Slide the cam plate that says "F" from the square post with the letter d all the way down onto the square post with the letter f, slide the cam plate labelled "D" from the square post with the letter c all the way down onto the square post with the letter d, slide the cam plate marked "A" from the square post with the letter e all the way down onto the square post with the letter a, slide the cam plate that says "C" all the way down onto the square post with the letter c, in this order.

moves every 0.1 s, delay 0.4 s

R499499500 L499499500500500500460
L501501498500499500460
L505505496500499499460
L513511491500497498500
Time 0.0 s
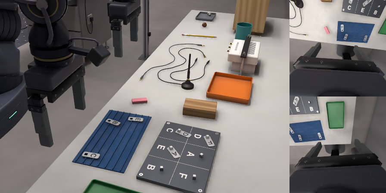C531 R463587368500600500469500405110e392496355 L488583452500600500469500405110e425495489

L522517486499495497461
L529523481499493497500
L534527478499492496500
L536528476499491496500
L537529476499491495500
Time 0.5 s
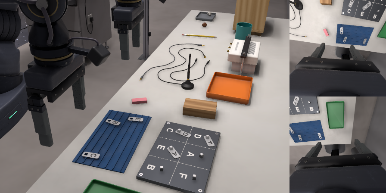C531 R463587368500600500469500405110e393496355 L492586450502600500472500404076e428496487

L538530476499491495500
L538529476499491495500
L538530475500491495500
L536529476500491495500
L537529476500491495500
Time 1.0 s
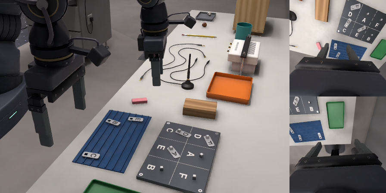C531 R463587368500600500469500405110e392496355 L511601438508600499487500401058e445505475

L538529476500492495500
L535527477500492496500
L531524480500492496500
L525519485500494496500
L516512491500496497500
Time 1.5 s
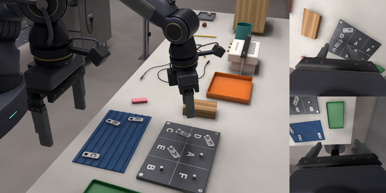C531 R463587368500600500469500405110e392496355 L534619423516599501506501400058e462528456

L508505496
L503501498
hold
hold
hold
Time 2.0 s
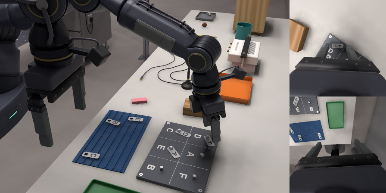C531 R463587368500600500469500405110e392496355 L546629416520598504515500401058e467543447

hold
hold
L498498501
hold
hold
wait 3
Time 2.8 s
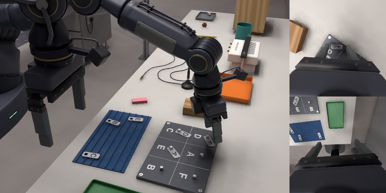C531 R463587368500600500469500405110e392496355 L546629415520598503515500401058e468545447

hold
L498501501
L498503502
L498506502
L499509501
L499511501
L499510501
L499507500
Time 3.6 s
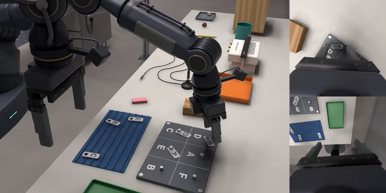C531 R463587368500600500469500405110e392496355 L546629416520598503515500401058e468544447

L499504500
L499501500
L499501500500499500500
hold
hold
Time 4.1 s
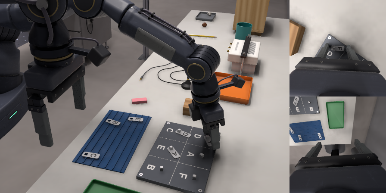C531 R463587368500600500469500405110e392496355 L546635416520598503515500401058e468547447

L499500501
L499499501500500500477
hold
hold
L499499500
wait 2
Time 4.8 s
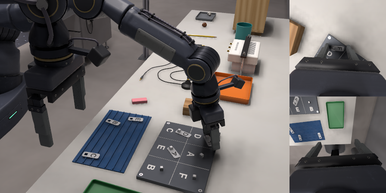C531 R463587368500600500469500405110e392496355 L546635416520598503516500401058e468547447

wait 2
L499498501
L499497501
L499495501
L499493500
L499492500
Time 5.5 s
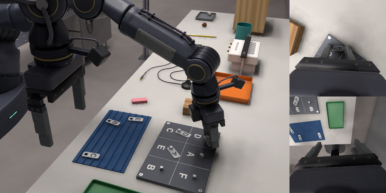C531 R463587368500600500469500405110e392496355 L546635416520598503516500401044e468547447

L498491500
L497490495500501500500
L495490488500503500500
L491493476500506500500
L487496467500508499500
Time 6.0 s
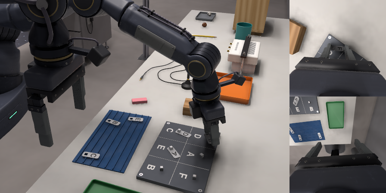C531 R463587368500600500469500405110e392496355 L545632416520598503516500401044e468545447

L483498456500511500500
L482499453500512500500
L481500450499512500500
L483499453499511500500
L486499462500509500500
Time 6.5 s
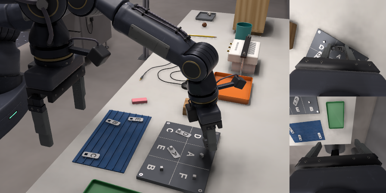C531 R463587368500600500469500405110e392496355 L541629404521598502506500400044e466544442

L489499473500507500500
L493499485500504500500
L496499493
hold
hold
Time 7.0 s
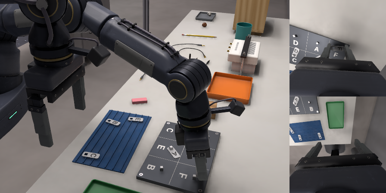C531 R463587368500600500469500405110e392496355 L533629380520598497486500401044e462551430

hold
hold
hold
L499499502
hold
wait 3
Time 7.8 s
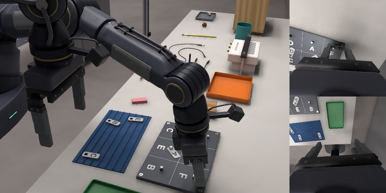C531 R463587368500600500469500405110e392496355 L532629377520598497484500401044e461553428

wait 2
L497501501500501500500
L495502502500502500500
L495504502499502500500
L495505502499502500500
L496506502
L498503501
hold
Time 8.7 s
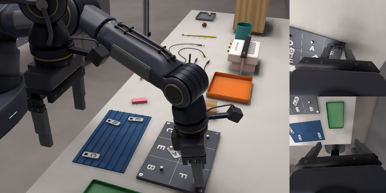C531 R463587368500600500469500405110e392496355 L531630378520598497483500402044e461551428

hold
L499499501
hold
hold
L499500501
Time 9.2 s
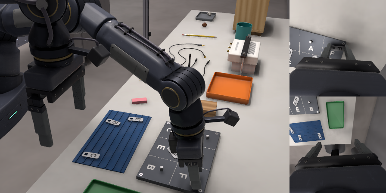C531 R463587368500600500469500405110e392496355 L530632378520598496481499402044e461550429

L499501501
L499502501
L499502501
L499502501
L499502501
L499502501
L499503501
L499503501
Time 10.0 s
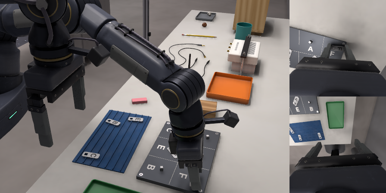C531 R463587368500600500469500405110e392496355 L530633378520598495481499402044e461551429

L499502501
L499501501
hold
hold
L499500501500500500510
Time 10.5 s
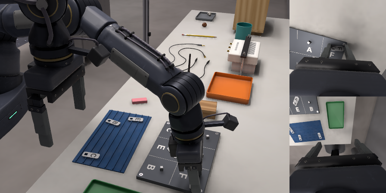C531 R463587368500600500469500405110e392496355 L530635378520598495481499402044e461552429

hold
hold
hold
hold
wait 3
L499498502
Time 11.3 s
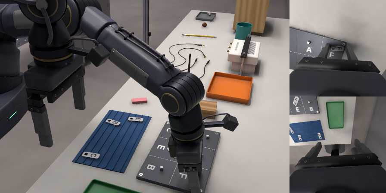C531 R463587368500600500469500405110e392496355 L530635378520598496481500402053e461552428

L499495502
L499491501
L499488500
L499487503500498500500
L499488507500496500504
L498492514500491500500
L498495520500487501500
L498497524500484502500
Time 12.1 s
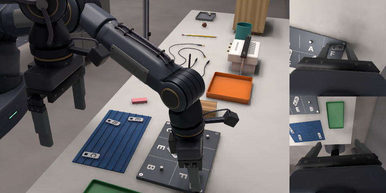C531 R463587368500600500469500405110e392496355 L530631378520598496481500402054e461549429

L498499527500482502500
L497500528500481502500
L497499529500481502500
L498499528500481501500
L498499528500481501500
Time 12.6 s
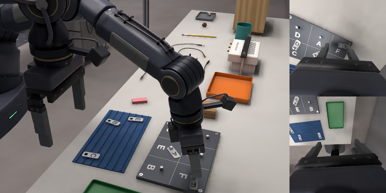C531 R463587368500600500469500405110e392496355 L530628387519598500503500400058e461542433

L497499528499481502500
L498499529499481502500e504494514
L498499529499481502500
L497499528499481502500
L498499528499481501500
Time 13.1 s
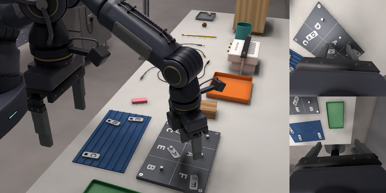C531 R463587368500600500469500405110e392496355 L529628401515599505535500406058e461537437

L498500528499481501500
L498501525499483501500
L498501520500487501500
L498500512500492501500
L498500506500495500500
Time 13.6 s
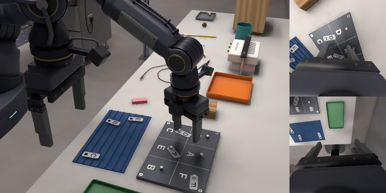C531 R463587368500600500469500405110e392496355 L528628418509599508568499427058e462532446

L499500503
L499499501500500500500
hold
hold
hold
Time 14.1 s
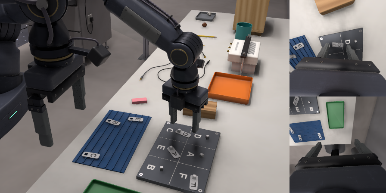C531 R463587368500600500469500405110e392496355 L528629425507599509581500441058e462531448

hold
hold
L499499499
hold
hold
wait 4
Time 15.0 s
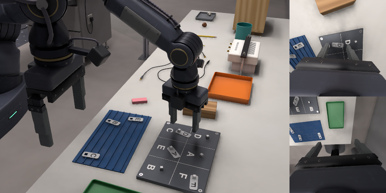C531 R463587368500600500469500405110e392496355 L528629425506599509580500440058e462531448

L500501500
L500503500
L499506501
L499508501499499500500
L499509501
L499509500500500500500
L499507500
L500504501
L500501501
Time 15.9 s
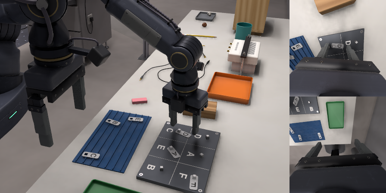C531 R463587368500600500469500405110e392496355 L528632425506599508581500441058e463533448

hold
L499500500500500500478
hold
hold
hold
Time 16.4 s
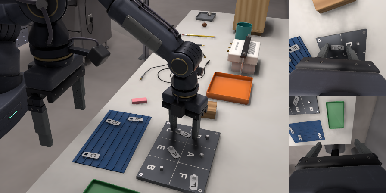C531 R463587368500600500469500405110e392496355 L528635425506599508581500441058e464535447

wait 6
L499499500
L499498500
L499495500
L499493500
L499491500
L500489500
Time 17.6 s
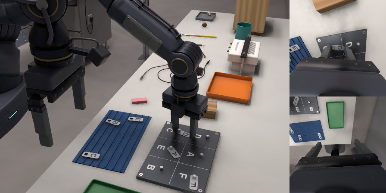C531 R463587368500600500469500405110e392496355 L528635425506599508581500441044e464535447

L501488500500502500500
L502488499500504500500
L506490497500509500500
L510493495500513500500
L512497494500516500500
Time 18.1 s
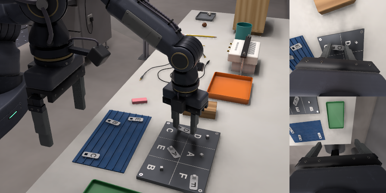C531 R463587368500600500469500405110e392496355 L528630425506599508580500440044e463532448

L513499493500518500500
L514500492500519499500
L514499493500519499500
L514499493499519500500
L514499493500519500500
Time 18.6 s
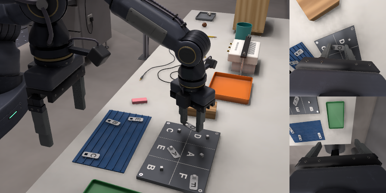C531 R463587368500600500469500405110e392496355 L534628422508599506562500422044e465536448

L514500493500518500500
L513500493500517500500
L510499495500513500500
L506499497500510499500
L503499498
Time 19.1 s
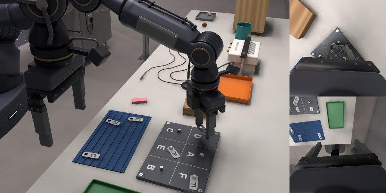C531 R463587368500600500469500405110e392496355 L541628418509599504534500406044e468543448

L501499499500502500500
hold
hold
hold
hold
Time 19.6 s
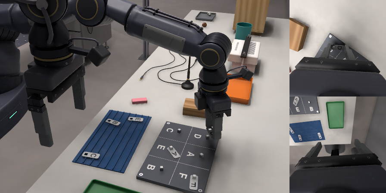C531 R463587368500600500469500405110e392496355 L546627416510599502516500401044e470552446

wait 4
L497501501
L496503501
L496506500
L496508500
L497508501
L498505501
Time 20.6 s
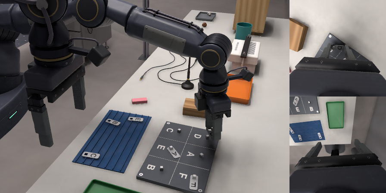C531 R463587368500600500469500405110e392496355 L545628416510600502516500401044e470552446

hold
hold
hold
L499500500
L499501500
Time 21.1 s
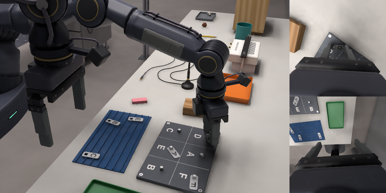C531 R463587368500600500469500405110e392496355 L545632416510600502516500401044e470553446

hold
L499501501
L499502501
L499502501
L498502500
L498502500
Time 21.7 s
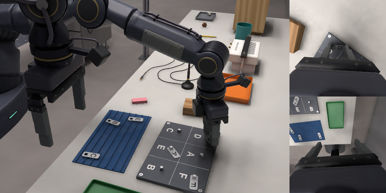C531 R463587368500600500469500405110e392496355 L545633416510600502516500401044e470553446

L499503500
L499504501
hold
L498500501499500499500
hold
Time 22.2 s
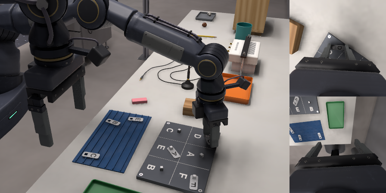C531 R463587368500600500469500405110e392496355 L545634416510599502516500401044e470554446

hold
hold
L499500500500500501510
L499499500
L499499500500500500500
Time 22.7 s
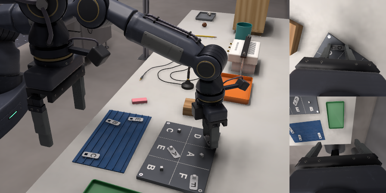C531 R463587368500600500469500405110e392496355 L545635416511599501516499401044e470553447

hold
L498499501
hold
hold
hold
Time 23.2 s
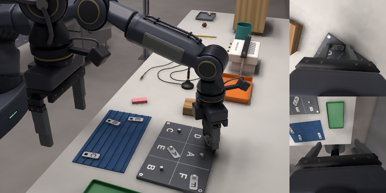C531 R463587368500600500469500405110e392496355 L545635416510600501516500401054e470555446

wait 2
L499497501
L499495501
L499491500
L498488499
L494487498500499500500
L487488495500497500504
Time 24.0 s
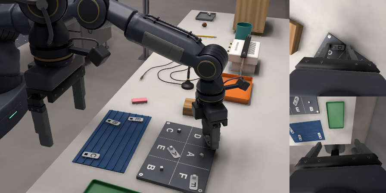C531 R463587368500600500469500405110e392496355 L545634416510599501516500401054e470554447

L476491490500493499500
L466495485500490500500
L459498482500488500500
L457500482500488500500
L464501485500490500500
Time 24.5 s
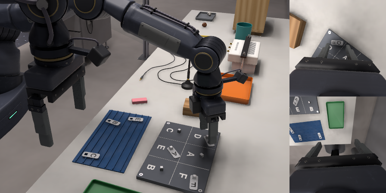C531 R463587368500600500469500405110e392496355 L540629413510599502521499402054e467544446

L476501490500493500500
L486500494
L494499498500499500500
hold
hold
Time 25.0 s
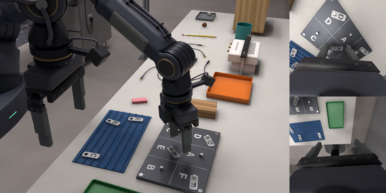C531 R463587368500600500469500405110e392496355 L521629405510599504539499408058e459531441

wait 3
L499501501
L499503501500499501500
L499506501
L499508501
L499510501
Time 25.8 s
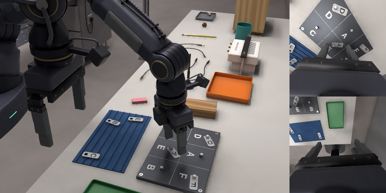C531 R463587368500600500469500405110e392496355 L520629404510599504540499408058e458530441

L499510501
L500507501
L499504501
hold
hold
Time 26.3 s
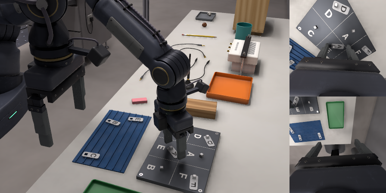C531 R463587368500600500469500405110e392496355 L520633405509600504540500409058e459532440

L499500500500500500478
hold
hold
hold
hold
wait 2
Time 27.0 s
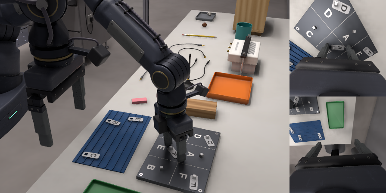C531 R463587368500600500469500405110e392496355 L520635405509599504540500409058e460534440

hold
L499499501
L499498501
L499495501
L499493501
L499491501
L499491500
L500489500500502500500
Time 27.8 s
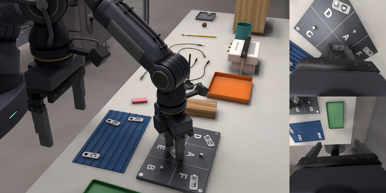C531 R463587368500600500469500405110e392496355 L520635405509600504541500409044e460533440

L502489499500505500500
L503492498500509500500
L504495498500513500500
L506498497500516500500
L507499496500518500500
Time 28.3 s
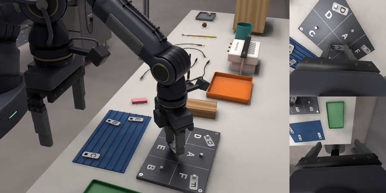C531 R463587368500600500469500405110e392496355 L520630405509599504537500407044e459531441

L507499496500518500500
L507499496500519499500
L507499496500519499500
L506499496500519500500
L507499496500519500500
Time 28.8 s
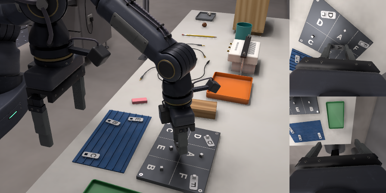C531 R463587368500600500469500405110e392496355 L523629403510600501512500401044e461533442

L507500497500519500500
L507499496500519500500
L507499497500519500500
L506499497499518500500
L506500496499519500500
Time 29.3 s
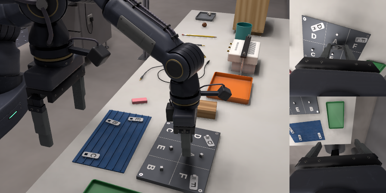C531 R463587368500600500469500405110e392496355 L528629400510599498472500404044e464538444

L507499496500519500500
L507499496500519500500
L506499497500517500500
L505499497500515499500
L504499498500511499500
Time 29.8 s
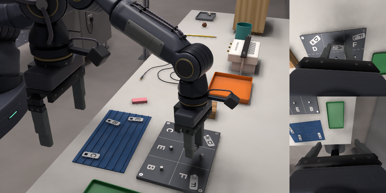C531 R463587368500600500469500405110e392496355 L532629398508600494440500420044e467544445

L501500499500507500500
L500500500
hold
hold
hold
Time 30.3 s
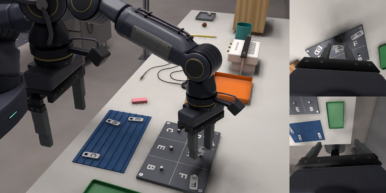C531 R463587368500600500469500405110e392496355 L535628396506599492423500436044e468549444

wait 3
L498500502
L497502503
L497505503
L497506502
L497505502
L498503501
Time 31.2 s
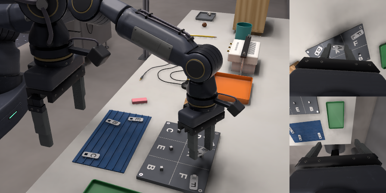C531 R463587368500600500469500405110e392496355 L535629397506600492422500437044e468550444

hold
L499500500
hold
hold
hold
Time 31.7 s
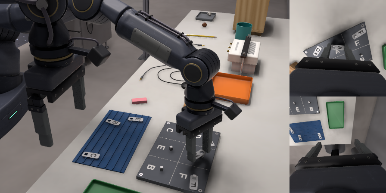C531 R463587368500600500469500405110e392496355 L534632397506600492422500437044e468550445

L499501501
L499502501500501500500
L499502500
L499501500
L499501500
L499502501
L499503501
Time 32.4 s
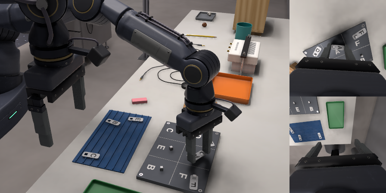C531 R463587368500600500469500405110e392496355 L534633397506600492422500438044e469550445

L499503500
L499503500
L499502500
hold
L499500501
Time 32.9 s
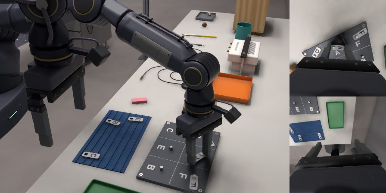C531 R463587368500600500469500405110e392496355 L534634397506600492422500438044e469552444

hold
hold
L499500500500500500510
L499499500
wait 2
L499499501
hold
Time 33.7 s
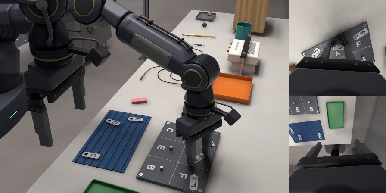C531 R463587368500600500469500405110e392496355 L534635397506600492422500438044e469552444

hold
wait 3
L499497500
L499495500
L499491500
L498488501
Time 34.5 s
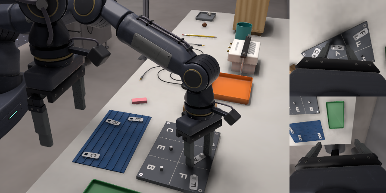C531 R463587368500600500469500405110e392496355 L534635397506600492422500438054e469552444

L493487501500502500500
L487488501500504500504
L476491502500509500500e496476514
L466495503500513500500
L456497504500516500500
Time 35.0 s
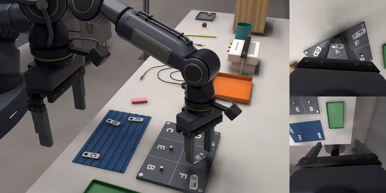C531 R463587368500600500469500405110e392496355 L534631397506600492421500438054e469550445

L451498503500518500500
L449499503500519500500
L450499504500519500500
L449499504500520501500
L448499504500520501500
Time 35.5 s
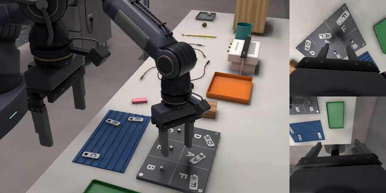C531 R463587368500600500469500405110e392496355 L514628399504599491408500460058e464531454

L449500504500519500500
L450500503500518500500
L451501503500519501500
L454501503500517501500
L464500503500513500500
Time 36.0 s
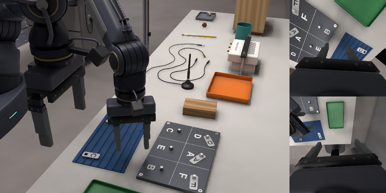C531 R463587368500600500469500405110e392496355 L490628401501599490400500492058e458521459

L474500502500510500500
L486500501500505501500
L494500500500502501500
L498500501
L499500501
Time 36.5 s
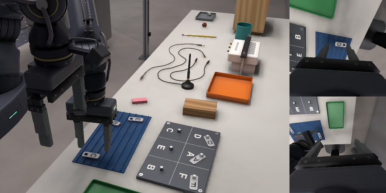C531 R463587368500600500469500405110e392496355 L467629402498599490402501522058e453514460

hold
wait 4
L500501500
L500503500
L500507501500500499500
L500510501
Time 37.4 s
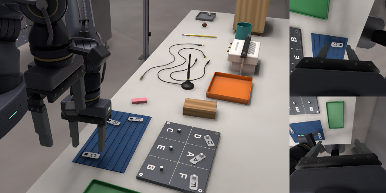C531 R463587368500600500469500405110e392496355 L465629402497599490403500525058e452514460

L499512500
L499512500
L499508500
L499504500
L499502500
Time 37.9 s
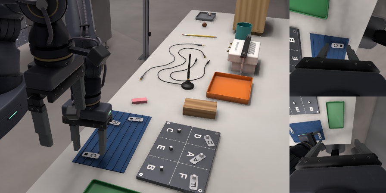C531 R463587368500600500469500405110e392496355 L465633402498599490403500525058e453515459

hold
L499500501500500500478
hold
hold
hold
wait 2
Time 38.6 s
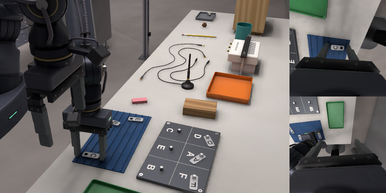C531 R463587368500600500469500405110e392496355 L465636402498599490403500525058e455517457

L500500500
hold
L500500500500500500490
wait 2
L500498500
L500496500
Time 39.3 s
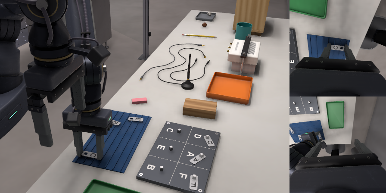C531 R463587368500600500469500405110e392496355 L465636402498599490403500525044e455517457

L499492500
L499488501
L504486502500501500500
L511487504500502500500
L523491508500504500500
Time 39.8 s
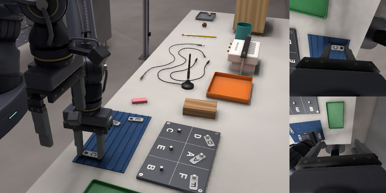C531 R463587368500600500469500405110e392496355 L465634402498599490403500525044e454516458

L534494512500506500500
L542497515500508500500
L548499517500509499500
L551499517500509499500
L550499517500509500500
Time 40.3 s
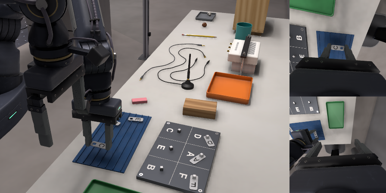C531 R463587368500600500469500405110e392496355 L475629405497599490405500531044e456517465

L550500517500510500500
L550500517500510499500
L548500516500509499500
L546501516500508499500
L536502513500506499500
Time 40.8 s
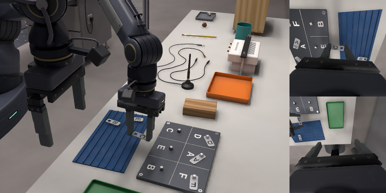C531 R463587368500600500469500405110e392496355 L500629413495599491411500545044e463525471

L525501509500505499500
L514500505
L505499502500501500500
hold
hold
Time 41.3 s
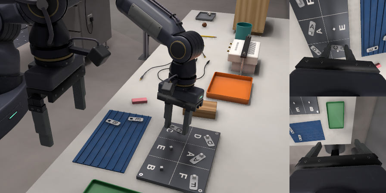C531 R463587368500600500469500405110e392496355 L523630421494599491418500558044e470539472

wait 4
L500500501
L501502502
L502504503
L501505503
L500504502
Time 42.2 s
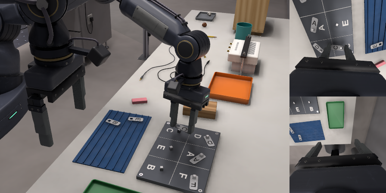C531 R463587368500600500469500405110e392496355 L526629422494599491419500559044e471542471

L500502501
hold
hold
hold
L499500500
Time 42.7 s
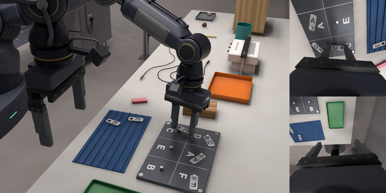C531 R463587368500600500469500405110e392496355 L527632423494599492419500559044e472544471

hold
L499501500
L499501500
L499502500
L499502500
L499502500
R499500500 L499503500
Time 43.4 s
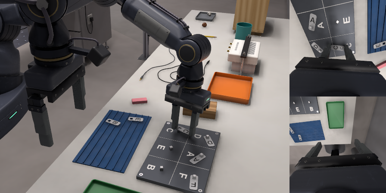C531 R463587368500600500469500405110e392496355 L527633423494599492419500559044e472544471

L499504500
L499504500
hold
hold
L499500500501500500510
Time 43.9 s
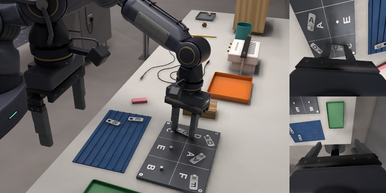C531 R463587368500600500469500405110e392496355 L527634423494599492419500559044e472545471

hold
L499499500
hold
L499499500
hold
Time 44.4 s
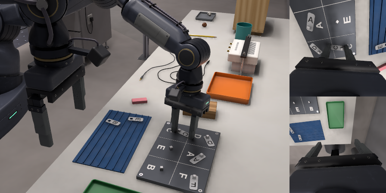C531 R463587368500600500469500405110e392496355 L527635423494600492419500559051e472545471

hold
L499495500
L499490500
L499481500
L498473500
L494466502e494483507
L488463504
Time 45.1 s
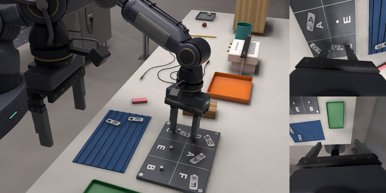C531 R463587368500600500469500405110e392496355 L527634423494600492419500559054e472545471

L479466508
L473470509
L477479509
L485487506
L492494502
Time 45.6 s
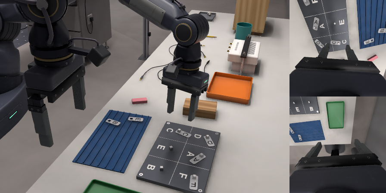C531 R463587368500600500469500405110e392496355 L523618424494600492419500559054e469536474

L497497500
L498499500
hold
hold
hold
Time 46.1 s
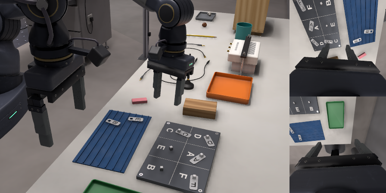C531 R463587368500600500469500405110e392496355 L515610427494600492419500559054e462525480

hold
hold
hold
hold
hold
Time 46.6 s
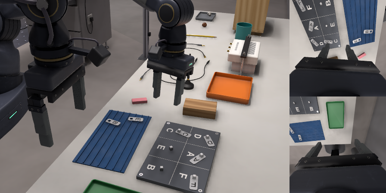C531 R463587368500600500469500405110e392496355 L515610428494600492419500559054e462525480

hold
hold
hold
hold
hold
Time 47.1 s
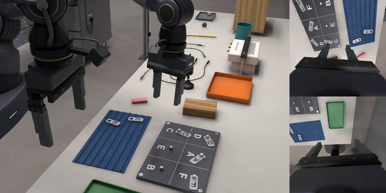C531 R463587368500600500469500405110e392496355 L515610428494600492419500559054e462525480

done
